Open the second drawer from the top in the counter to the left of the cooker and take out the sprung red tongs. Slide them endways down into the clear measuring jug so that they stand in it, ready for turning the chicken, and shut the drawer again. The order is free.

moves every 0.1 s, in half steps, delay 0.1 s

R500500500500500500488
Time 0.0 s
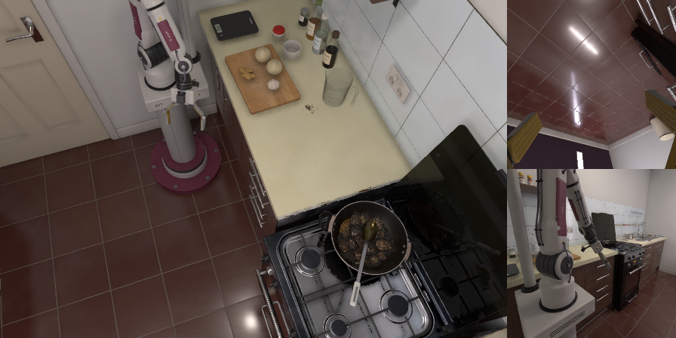C562 R432849490494587451597494478144

R512512492506516495500
R532532479515540484475
R548548467525562474500
R557556461528574469465
R560556461530578467500
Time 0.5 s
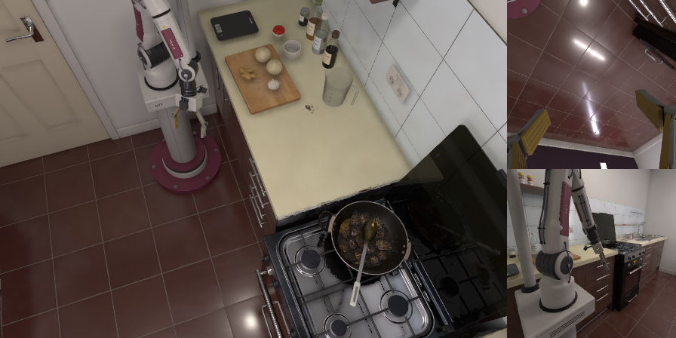C562 R437854487492592461588488455111

R560556461528578466489
R560556461527578464500
R560556461527578464488
R560554461527578464500
R560554461527576464489
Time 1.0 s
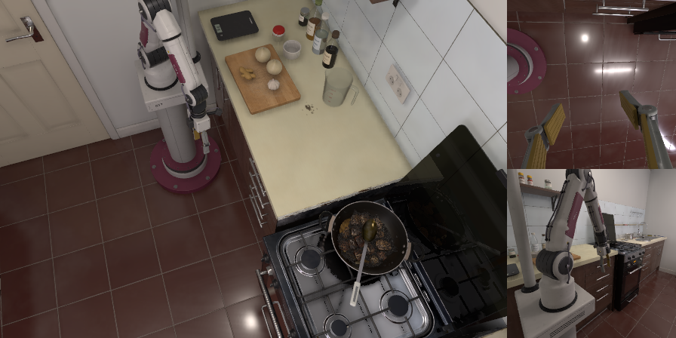C562 R449866478499599483545486412084

R560552461527576464500
R560554461528576463488
R560552461528576463500
R561554460530576462488
R561554460530576462500
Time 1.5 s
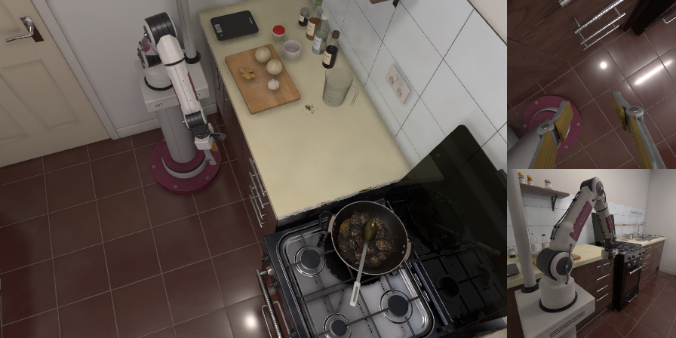C562 R462878470520598499489501401057

R561554457531576463493
R563554456530578464500
R564554455530578464500
R564556455530578464500
R563558453530578464500
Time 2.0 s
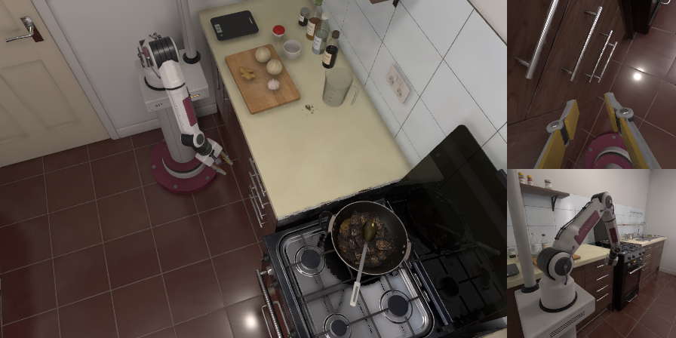C562 R475889461545589502442531425042

R566558453528578466500
R564560452528576469500
R553548460522562474500
R534530475512540484500
hold
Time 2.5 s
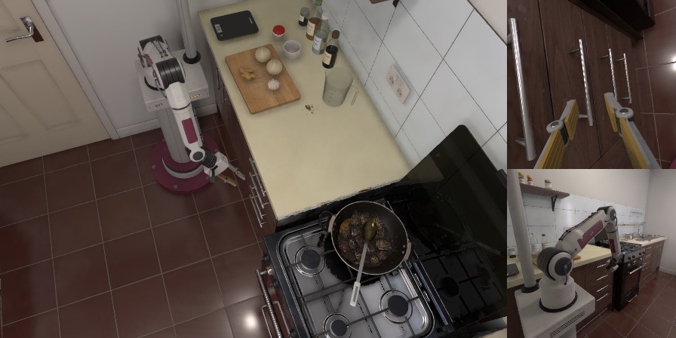C562 R488901452562578491423557470042

R504502499500506497500
hold
hold
R527528500500500500495
R554554499500500500492
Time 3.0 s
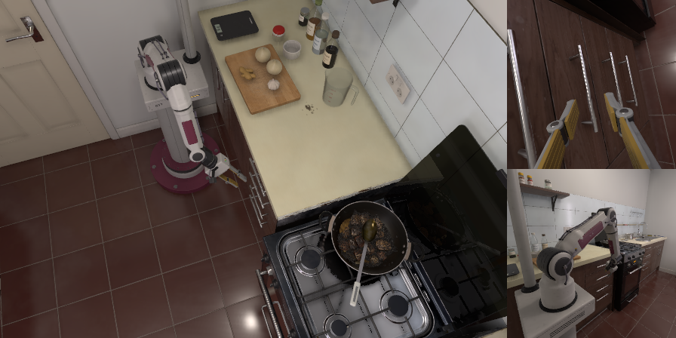C562 R489903451563577488423559474042

R575576499
R577576498
R567570496
R555560495
R544550495
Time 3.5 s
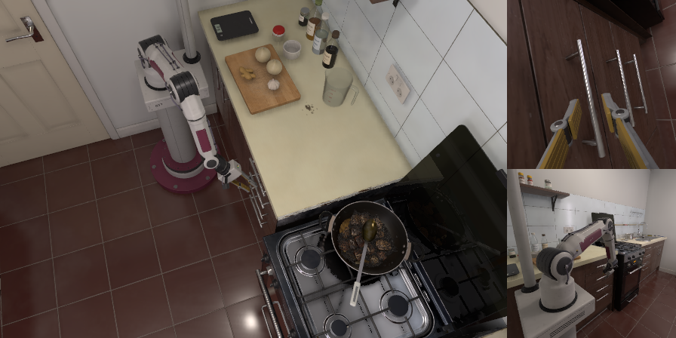C562 R504918450563577489423559474034

R536542494
R523528495
hold
R504504499
R501500499500500500467
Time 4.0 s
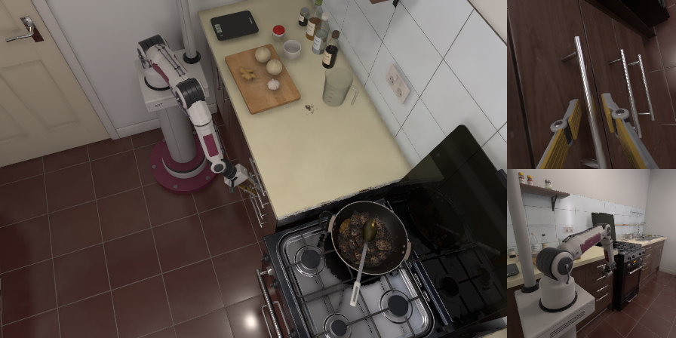C562 R508923450563577489423559474033

hold
hold
hold
hold
hold
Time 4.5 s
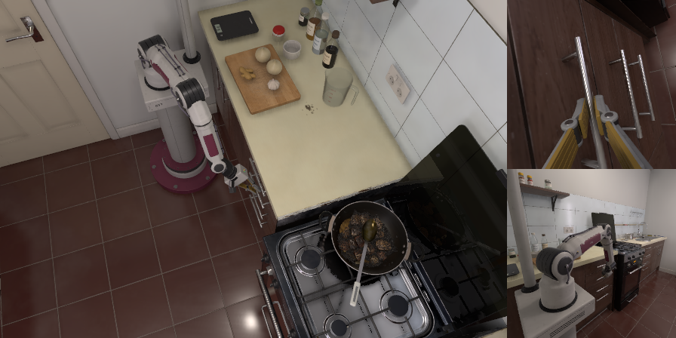C562 R509923450563577489423558474011

hold
hold
R476500492
R450500484
R415500472
R390500463
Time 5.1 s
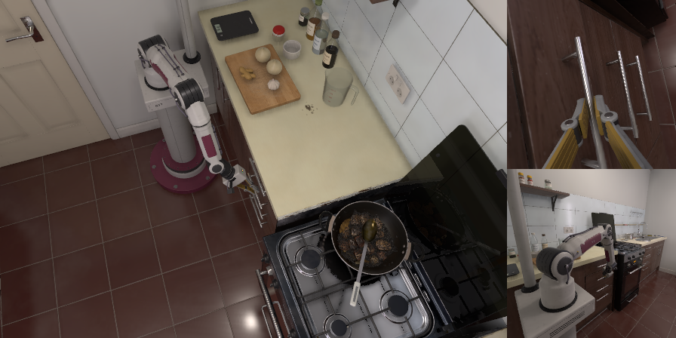C562 R505923448563577489423559474011

R377500458
R373500456
R370500456
R370500456
R370500456
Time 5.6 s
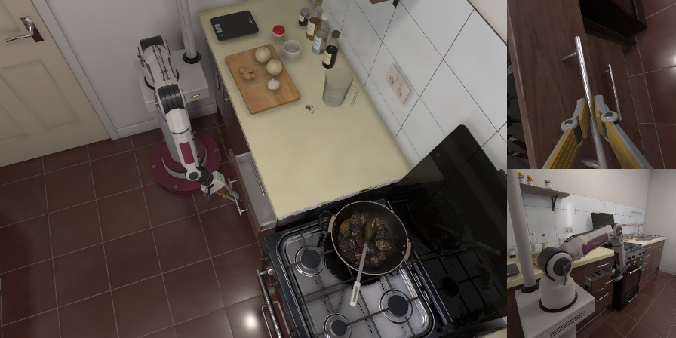C562 R480923440563577489423559474011

R372500458
R373500456
R373500456
R373500456
R370500456
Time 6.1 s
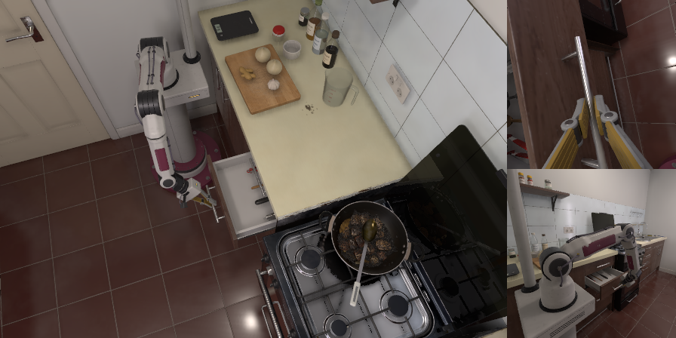C562 R454923431563577490423559474011

R372500458
R373500456
R373500456
R373500456
R373500456
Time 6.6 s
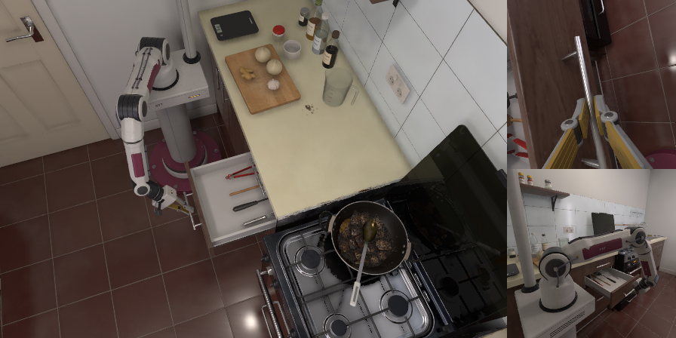C562 R427923422563577490423559474011

R377502458
R390502463
R406502469
R439502480
R468502489
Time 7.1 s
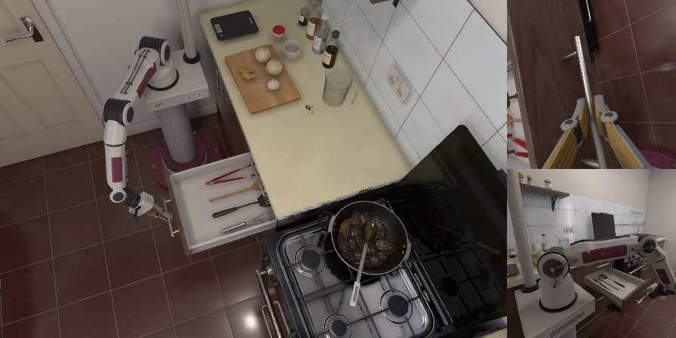C562 R404923415563577490424559474011

hold
hold
hold
R500502500497502500522
hold
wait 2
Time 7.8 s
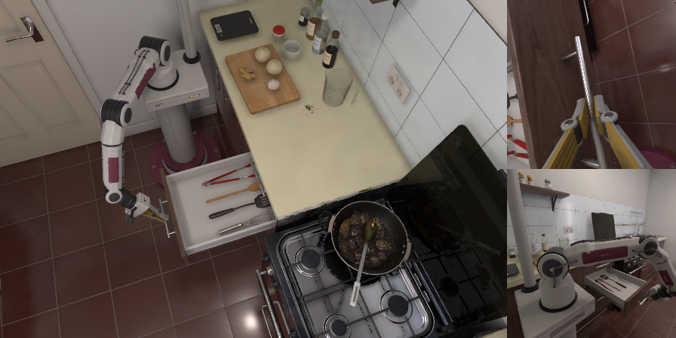C562 R402923414563577489423559474011

R500502500500500500500
hold
hold
hold
hold
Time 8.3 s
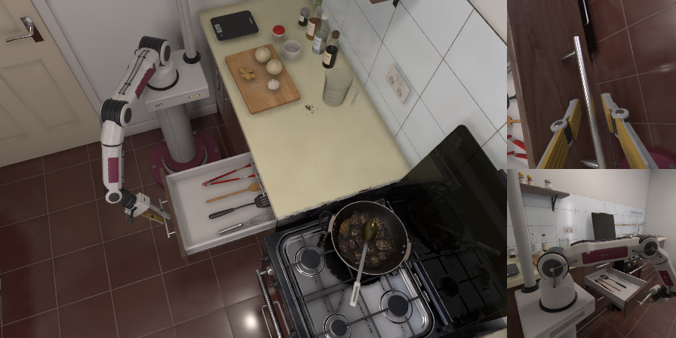C562 R402923414563577489423559474033

hold
R479468503497502511500
R459436508495504521500
R460406512500512524500
R478400517513520520500
R505404520523528514500
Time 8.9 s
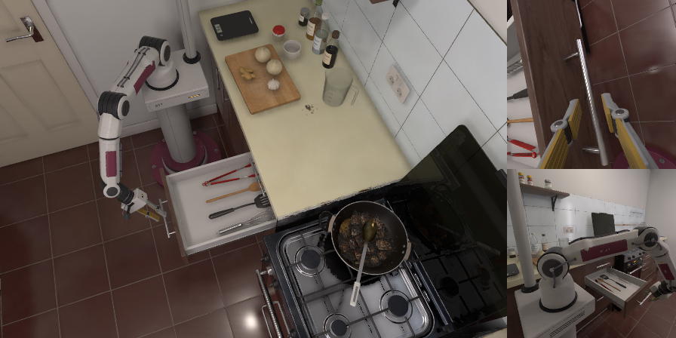C562 R397915415556582486418552475033

R520410519531534507500
R532416520532538503500
R535420520532538503500
R540432526532538503500
R547446530533538500504
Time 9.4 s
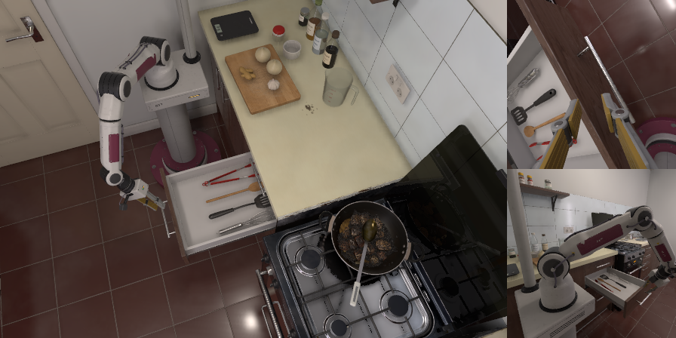C562 R400896419548587490413548506033

R556468543533538500500
R566488551533538500508
R575510561532538503500
R582524566532538503504
R586532570531538501500
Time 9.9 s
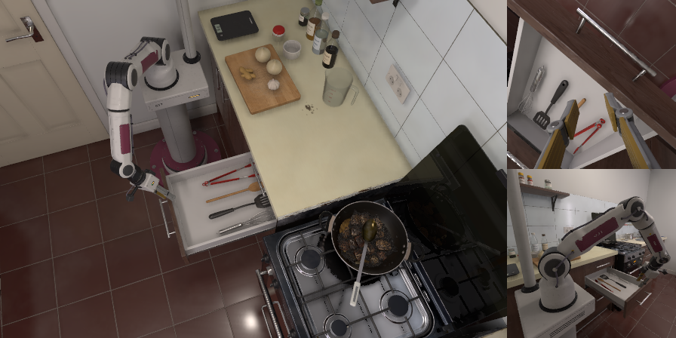C562 R413890428545589497419542541041

R588536572533538500503
R586536573533540500500
R588536572531540501504
R588536572531538501500
R588536572531538501504
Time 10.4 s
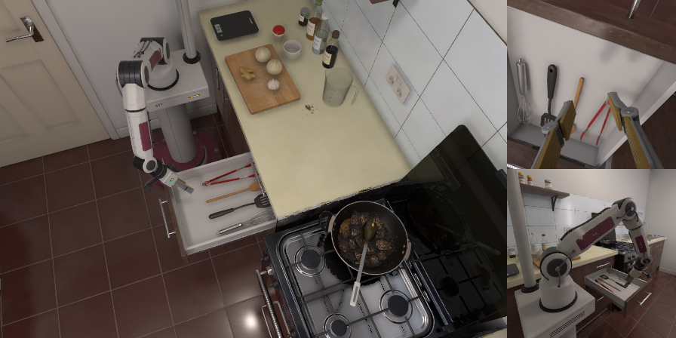C562 R431897442545589505435528570052

R586536573533538500500
R588534572533538500504
R588534572531538501500
R584532567530536503500
R559524549523526501500
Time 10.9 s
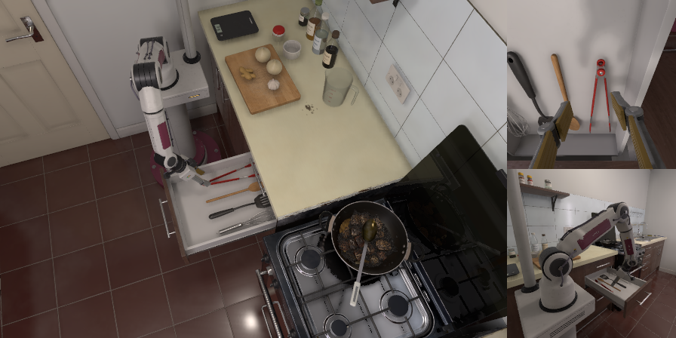C562 R449905457546588513457509590060

hold
R508504509
hold
hold
R500500500
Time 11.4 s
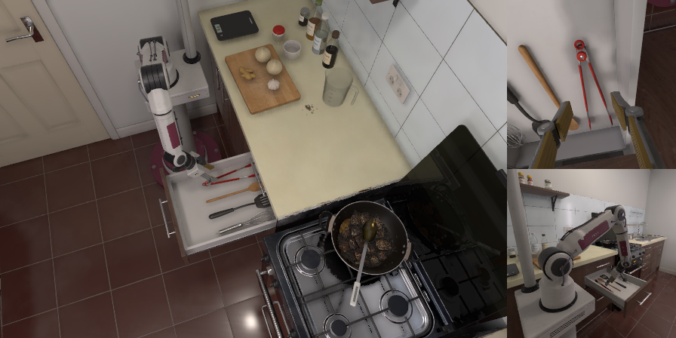C562 R457908464547587516468500595060

R511518503500500500496
R529550508
R543574515
R543578515
R538568511
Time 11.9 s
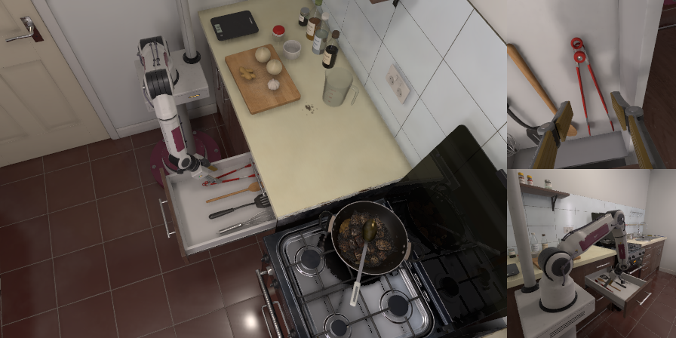C562 R462916465547587517468499595058

R532560511
R525546510
R515526505
R507510502
hold
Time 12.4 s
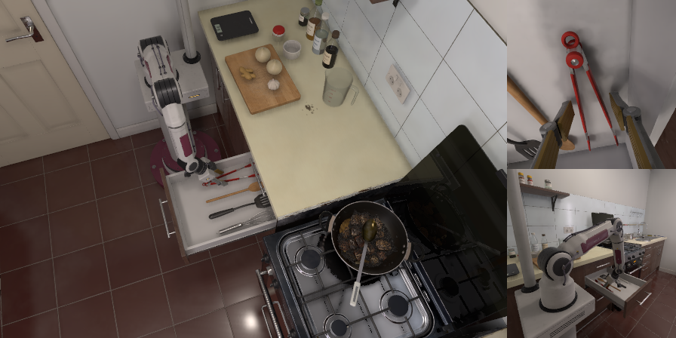C562 R467926467547587516468500595056

R500502500500500500460
R500500500500500500460
R500500500500500500460
hold
R500500500500500500460
R500500500500500500464
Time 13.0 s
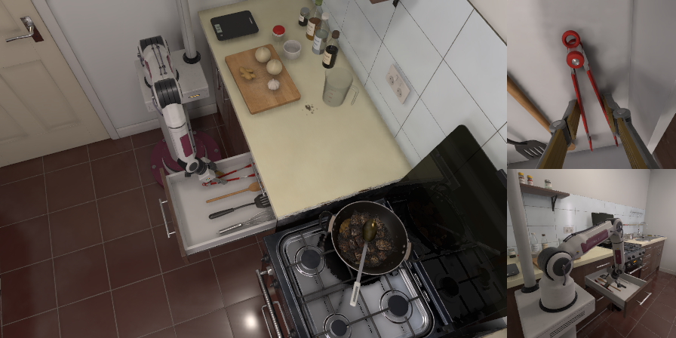C562 R467926467547587516468500595025

hold
hold
hold
hold
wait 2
R480472494
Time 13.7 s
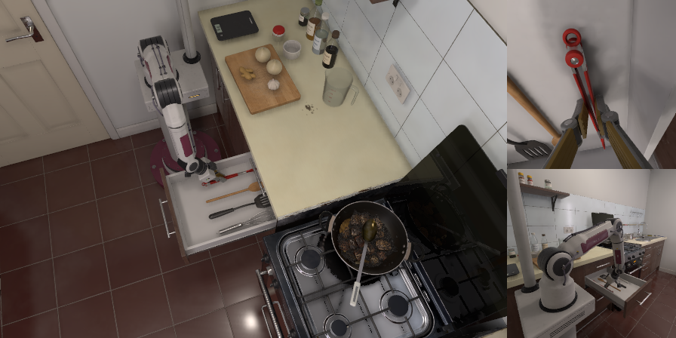C562 R467926467547587516468500595012

R460446486
R430426477
R413424471
R405418468
R411416471
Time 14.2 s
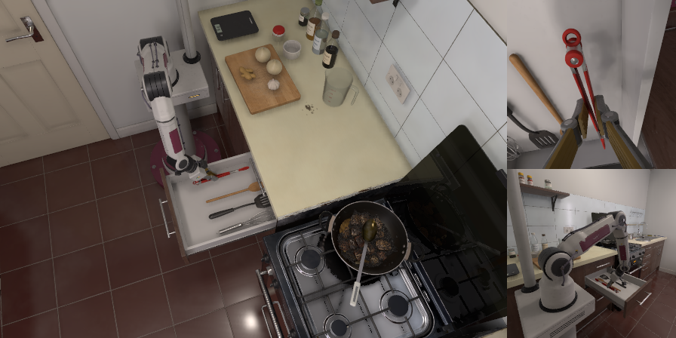C562 R456915463548587516468500595012

R437436479
hold
hold
hold
hold
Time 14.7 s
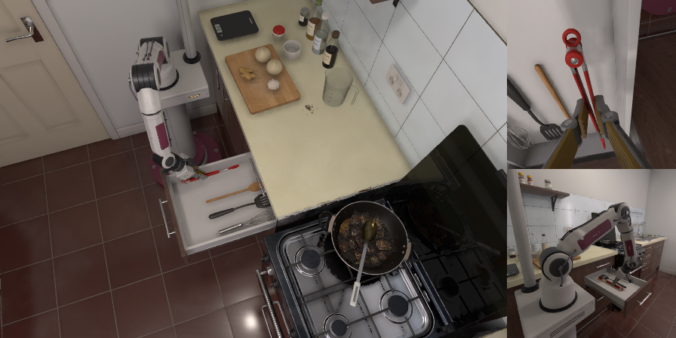C562 R446905460547587516468500595012

R502452496489490500500
R505406493477480502500
R507368490467474503500
R510360491466472504500
R512358492466472501500
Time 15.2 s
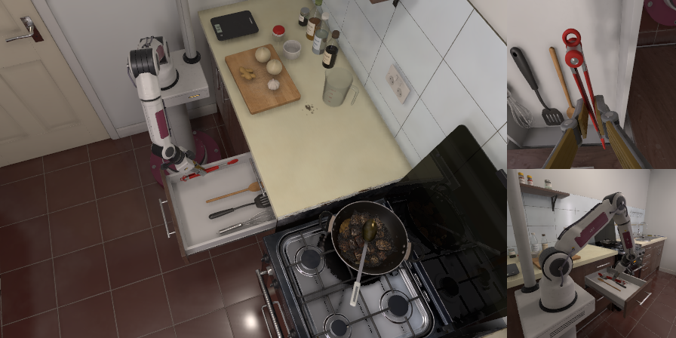C562 R447890459545589509458512590012

R512358495464472503500
R513358499464472503500
R516358499463472504500
R517360504463472504500
R518362505462470503500
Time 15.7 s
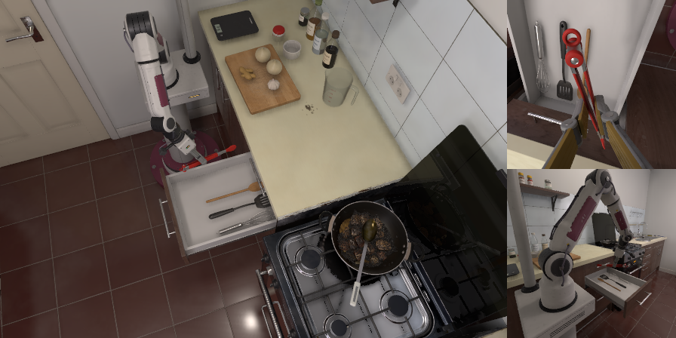C562 R449860458542591494441532574012

R519362509462470503500
R523362514460472501500
R526362519459472503500
R527362524459472503500
R534366528462472503500
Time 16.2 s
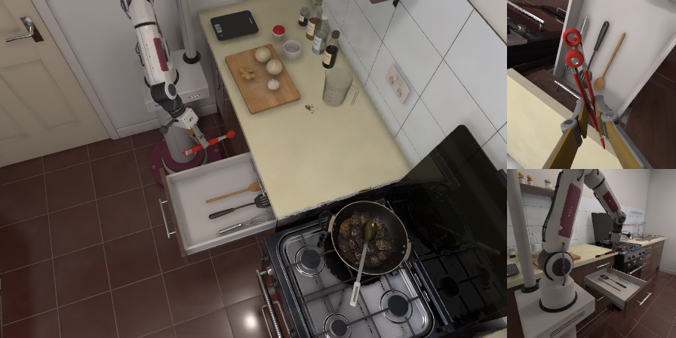C562 R454831461542587476426549547012

R544372533463470501500
R555380536463468501500
R566386540465466500500
R576396541465466500500
R585404542467464500500
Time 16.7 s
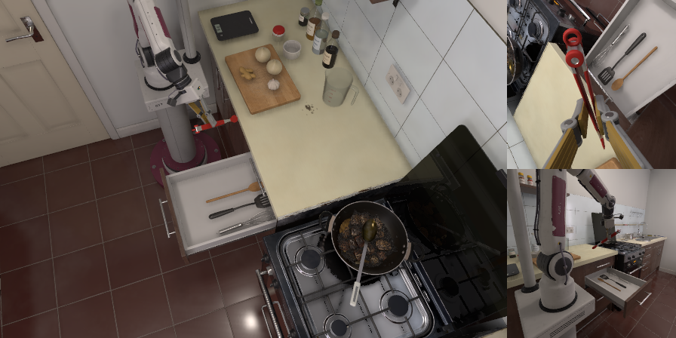C562 R465805468548580463418556515012

R594418544469462502500
R604428545473460503500
R613438549473458503500
R618444552473458503500
R622452553476458503500
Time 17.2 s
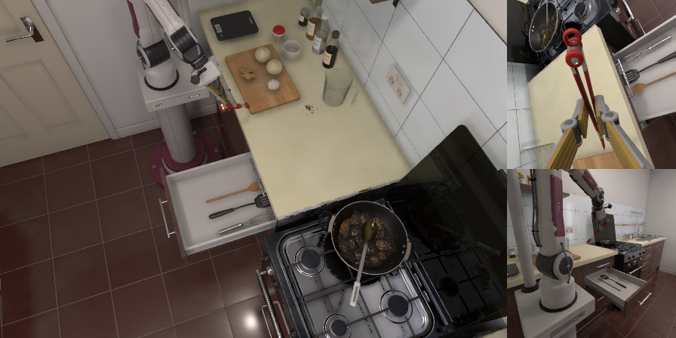C562 R486789477556573461417553480012

R626458558476458503500
R628464559477458502500
R628468562477460502500
R626470566477460502500
R626470569477462502500
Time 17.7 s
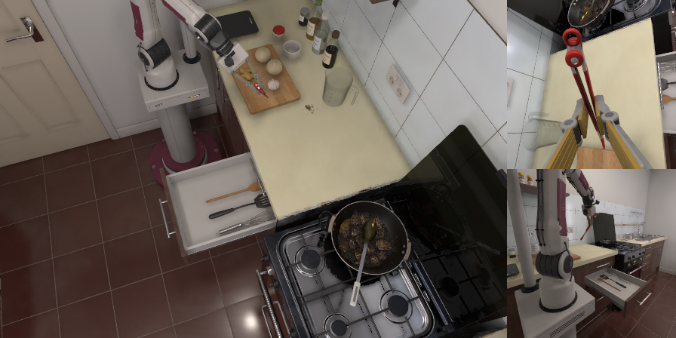C562 R512781489564569466426543448012

R623472575476462500500
R621472576477462499500
R618472579476462498500
R617474580476464498500
R615474584475466496500
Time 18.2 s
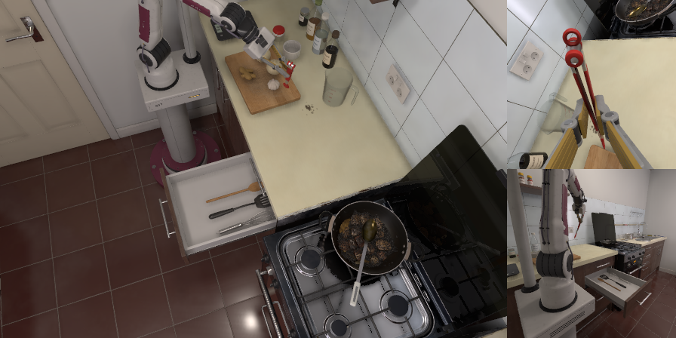C562 R538775504572564473444531423012

R615476587473466497500
R612478590475466496500
R611480591473466497500
R609480592473468495500
R609484592472468493500
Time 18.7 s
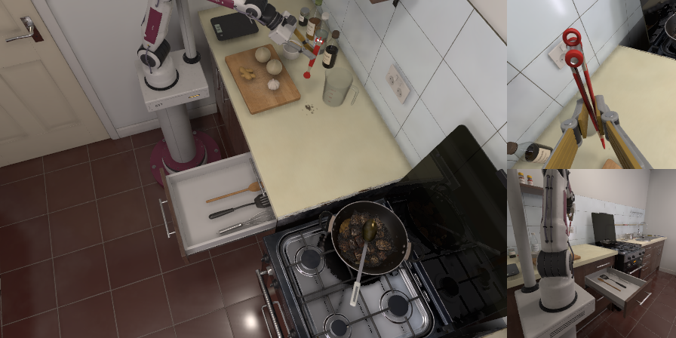C562 R561770523578559479465515408012

R611490580473472492500
R615496563479478492500
R617504539486484491500
R611510520492490491500
R579512506
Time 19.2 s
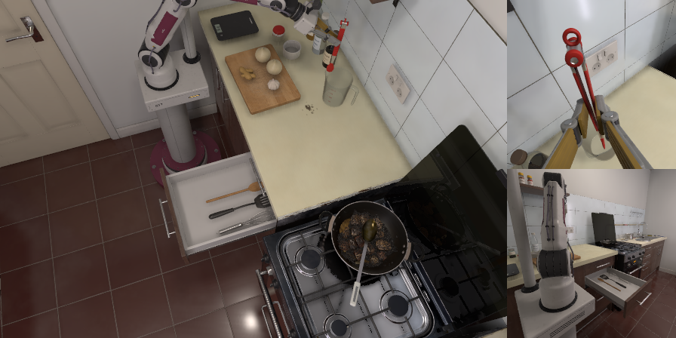C562 R585769537584553484481501402012

hold
R513500499499500496500
hold
hold
hold
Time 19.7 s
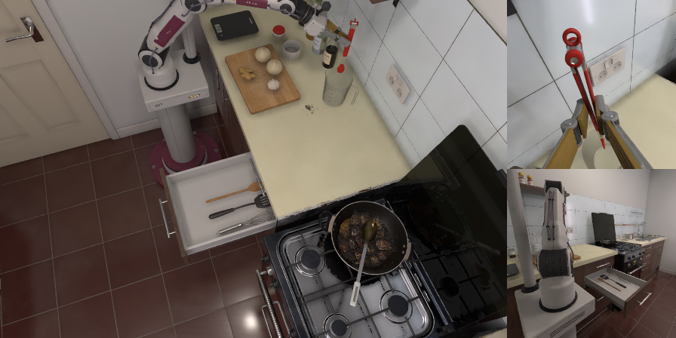C562 R593770537585550485482500402012

R513544496502500509500
R526588495503500519500
R537628493505500526500
R539634492505500526500
R539634492505500526500
R537630493505500526500
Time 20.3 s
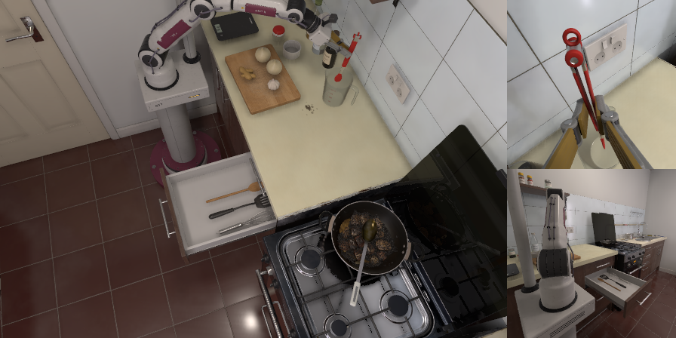C562 R598787536578560486483500402012

R531612496505500523500
R526592495503500519500
R520568498502500514500
R516552496502500511500
R510532499
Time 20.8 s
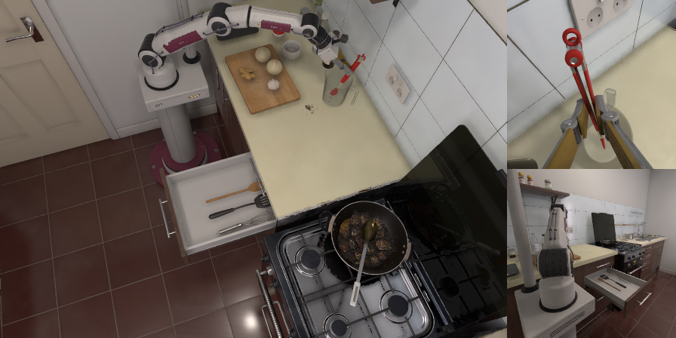C562 R604810535568572488483500402012

R504516499
hold
hold
hold
hold
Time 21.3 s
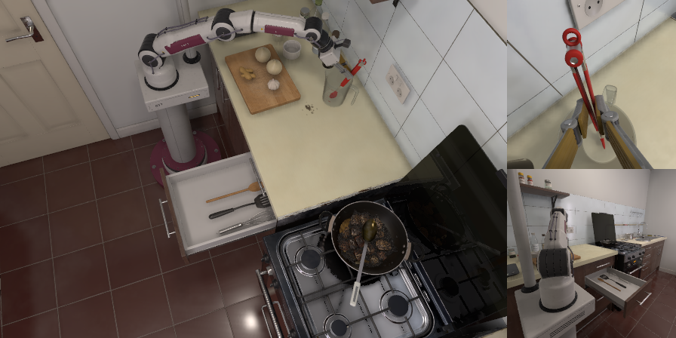C562 R606814535566574488483500402012

R500500500499500501540
R500500500499500501540
R500500500500500500540
R500500500500500500540
R500500500500500500540
R500500500500500500540
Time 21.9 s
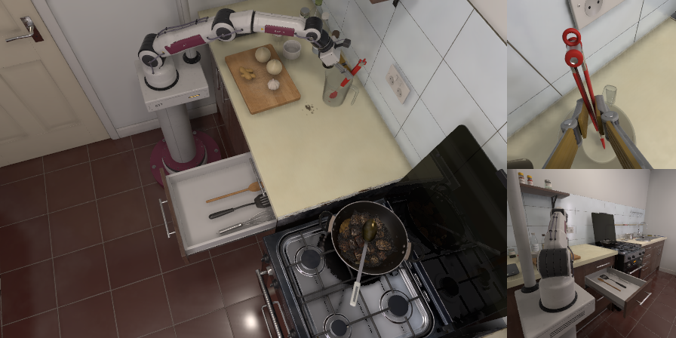C562 R606814535565575488483500402012

R500500500500500500540
R499500501500500500540
R500502500501500501525
hold
R500500500
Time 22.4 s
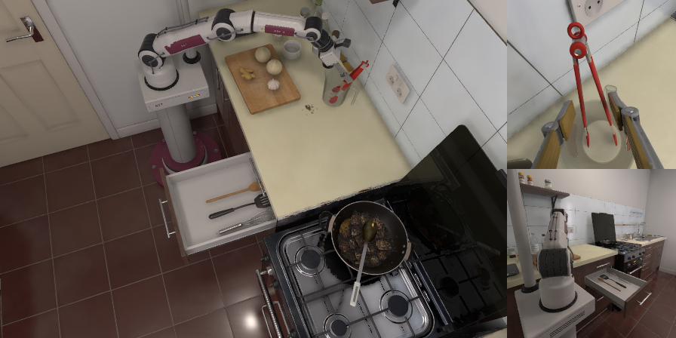C562 R606814535565575488483500402055

hold
hold
hold
R472468504
R443436509500500500497
R414422503
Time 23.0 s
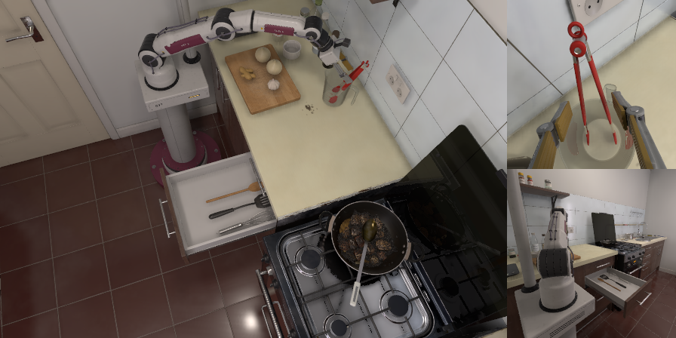C562 R604812535565575489483500402062

R401436493499500501492
R391464476499498501500
R387492460497496503500
R382514446498496504495
R381526441497496506500
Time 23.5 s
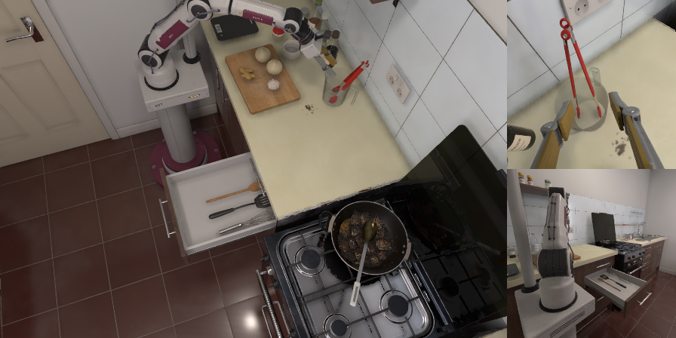C562 R582802531566575488484499401050

R380530437497496506495
R380534437497496506500
R378534435497496506495
R378534435497496506500
R378532435497496506495
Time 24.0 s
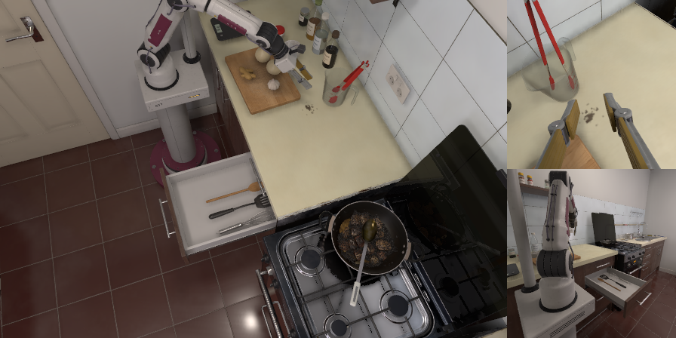C562 R557808518564576489487496401039

R378532435498496504500
R378532435498496504495
R378534435497496506500
R380534437497496506495
R380534437497496506500
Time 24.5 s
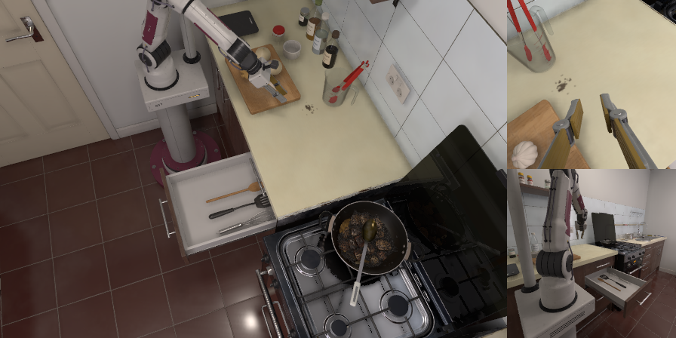C562 R529816503563577489491494401024

R381532436497496506495
R380532434496496504500
R378532435496496504494
R378534435496496504500
R381536436497496506497
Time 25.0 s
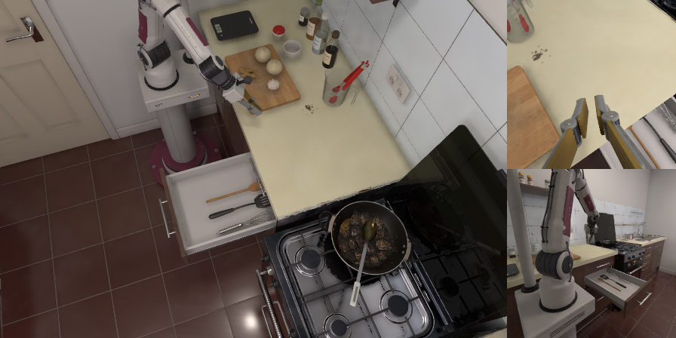C562 R503823490561578489494491401013

R382538434497496506500
R382542434497496506500
R385546434497494506500
R387550433497494506497
R391556432496496504500
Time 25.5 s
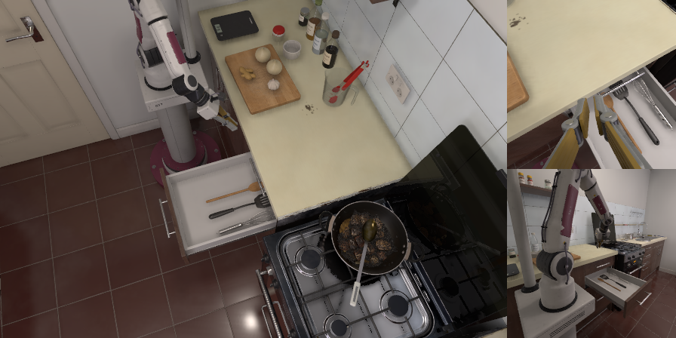C562 R481830477560580490497489401006

R391560432496496504495
R394564432496496504500
R398566431495494507500
R401570431495494507500
R404574431495494507500
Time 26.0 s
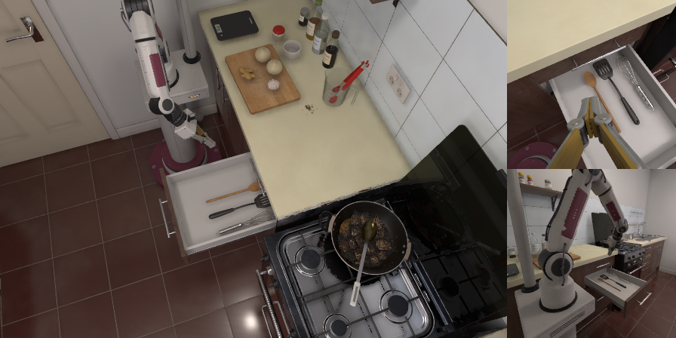C562 R459843463558581490502487401000

R405578429496496504500
R408580430494496505500
R408582430494496505500
R409584431494494505500
R411584430494494505500
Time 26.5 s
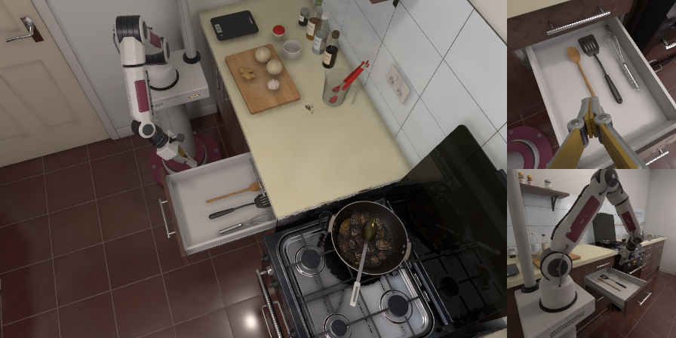C562 R439860448556582490507484402000

R411584430494494505500
R411584430495496507500
R411584430497496506500
R411584430494496505500
R411584430494494505500
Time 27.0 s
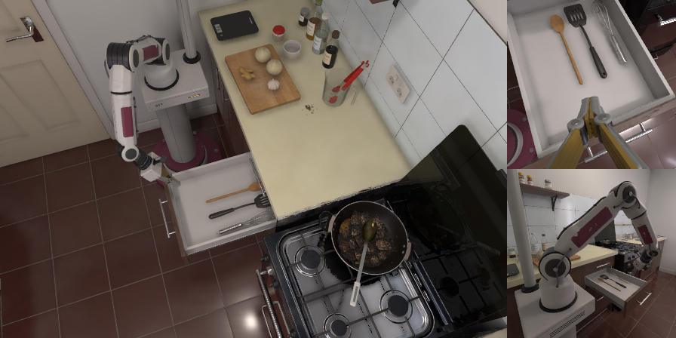C562 R420877433554584491512482402000

R411584430494494505500
R411584430494494505500
R411584430494496505500
R415586434494496505500
R423592437496496504500
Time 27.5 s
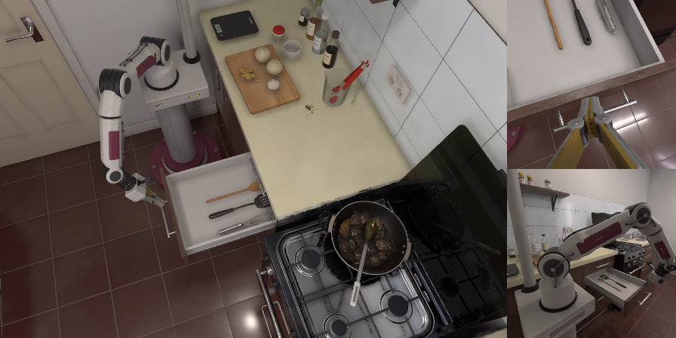C562 R402895419552585490517479404000

R444600451496496504500
R469608466
R496612484
R516612499
R522592504
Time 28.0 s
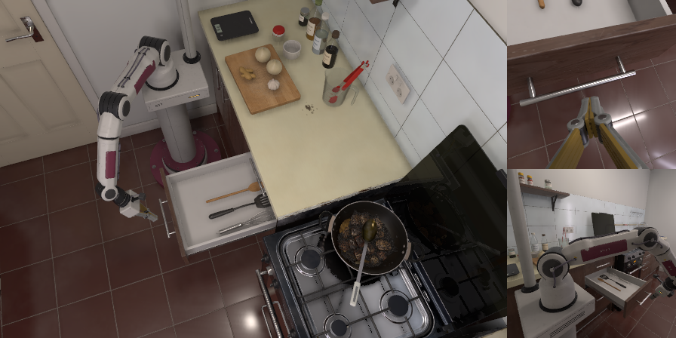C562 R393917411550586491520478405000

R517556504
hold
hold
hold
hold
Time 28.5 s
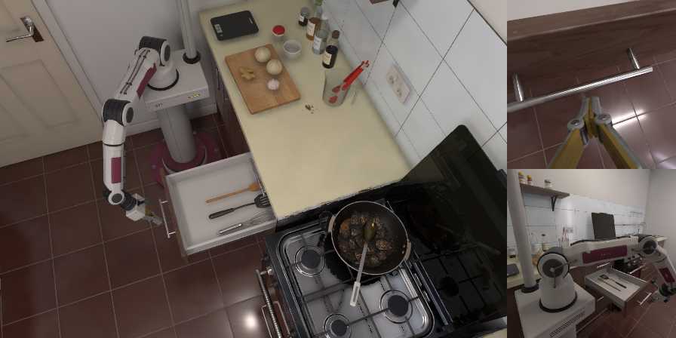C562 R396926411550586490520477405000

R525500510
R552500518
R585500528
R603500535
R627498544
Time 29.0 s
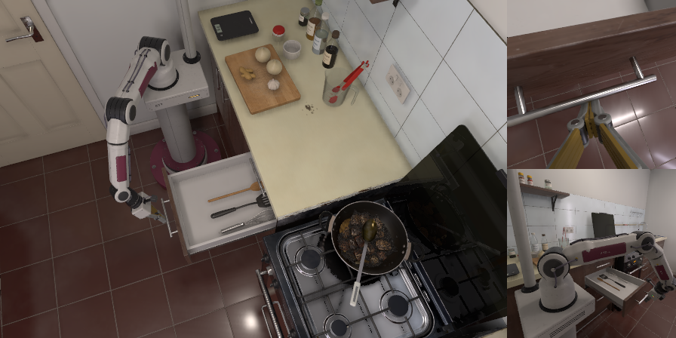C562 R404926414550586489519477405000

R628498545
R630498546
R630498546
R630498546
R630498546
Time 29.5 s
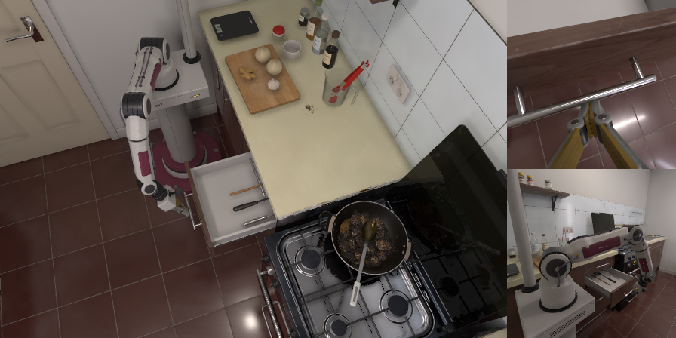C562 R430926423549586489519477405000

R630498546
R630498546
R631498545
R631498545
R631498545
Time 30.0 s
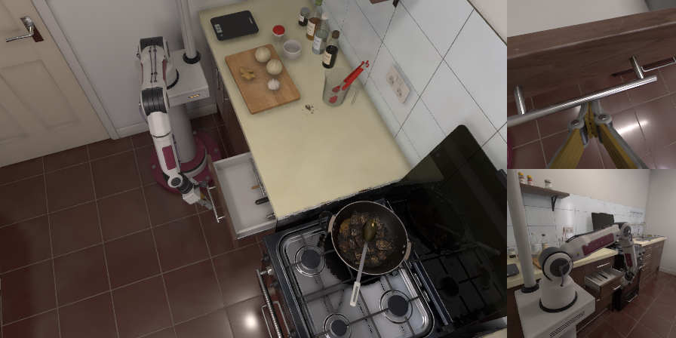C562 R457926432549586489519477405000

R631498545
R630498546
R630498546
R628498545
R627498544
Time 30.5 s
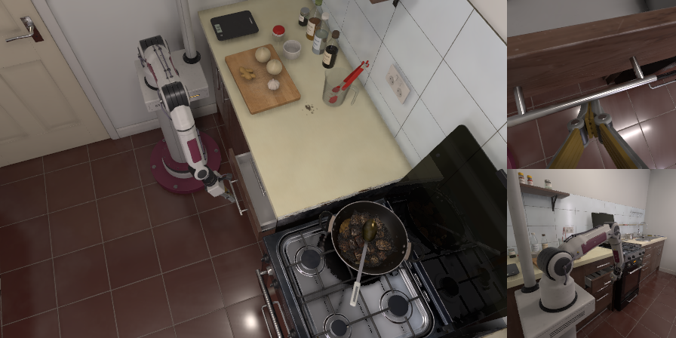C562 R486926441549586489519477405000

R612498539
R591498531
R571498524
R554498518
R536496513
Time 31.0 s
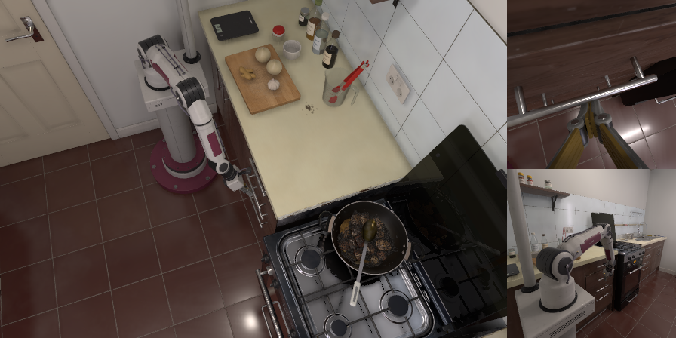C562 R503926447549586489519477405000

R518498505
hold
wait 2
R467488487
R426474473500500500540
R393456463500500500540
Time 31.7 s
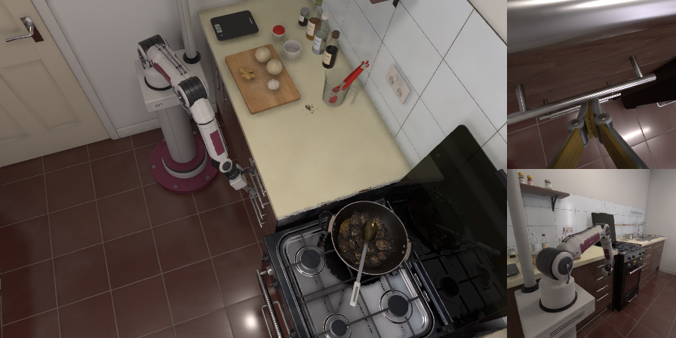C562 R503925448550586489519477405000

R387444463500500500540
R390434463500500500540
R397434467500500500540
R427452477501500501540
R461474490501498501540
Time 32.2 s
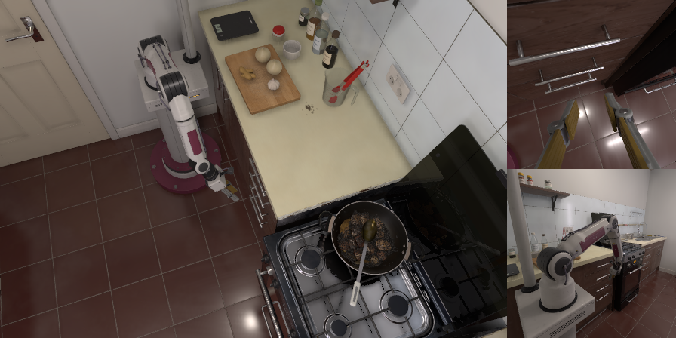C562 R481913440550586489519476405040

R486492497501498501540
R496498498500500500540
R500500500500500500529
hold
hold
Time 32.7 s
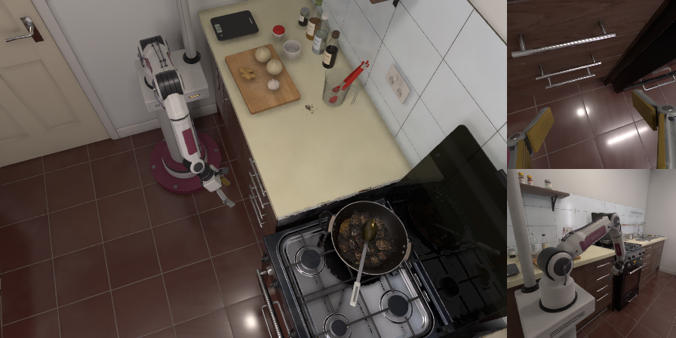C562 R478911439550586489520477405115

hold
hold
hold
hold
hold
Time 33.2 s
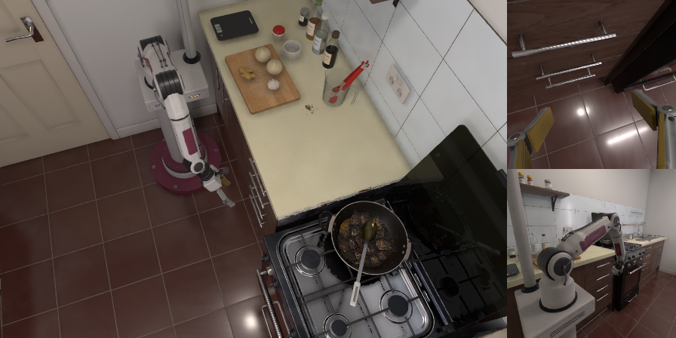C562 R478911439550586490520477405115

hold
hold
hold
hold
hold
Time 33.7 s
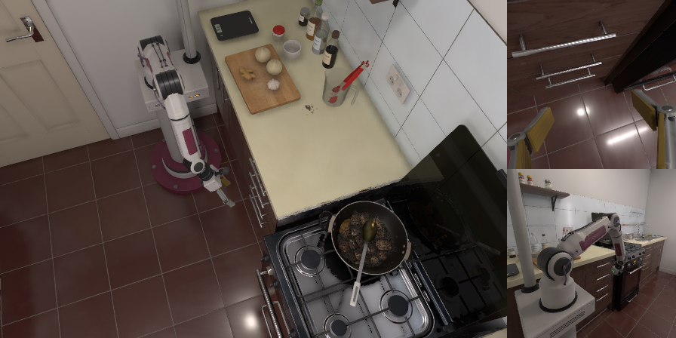C562 R478911439550586490520477405115

done
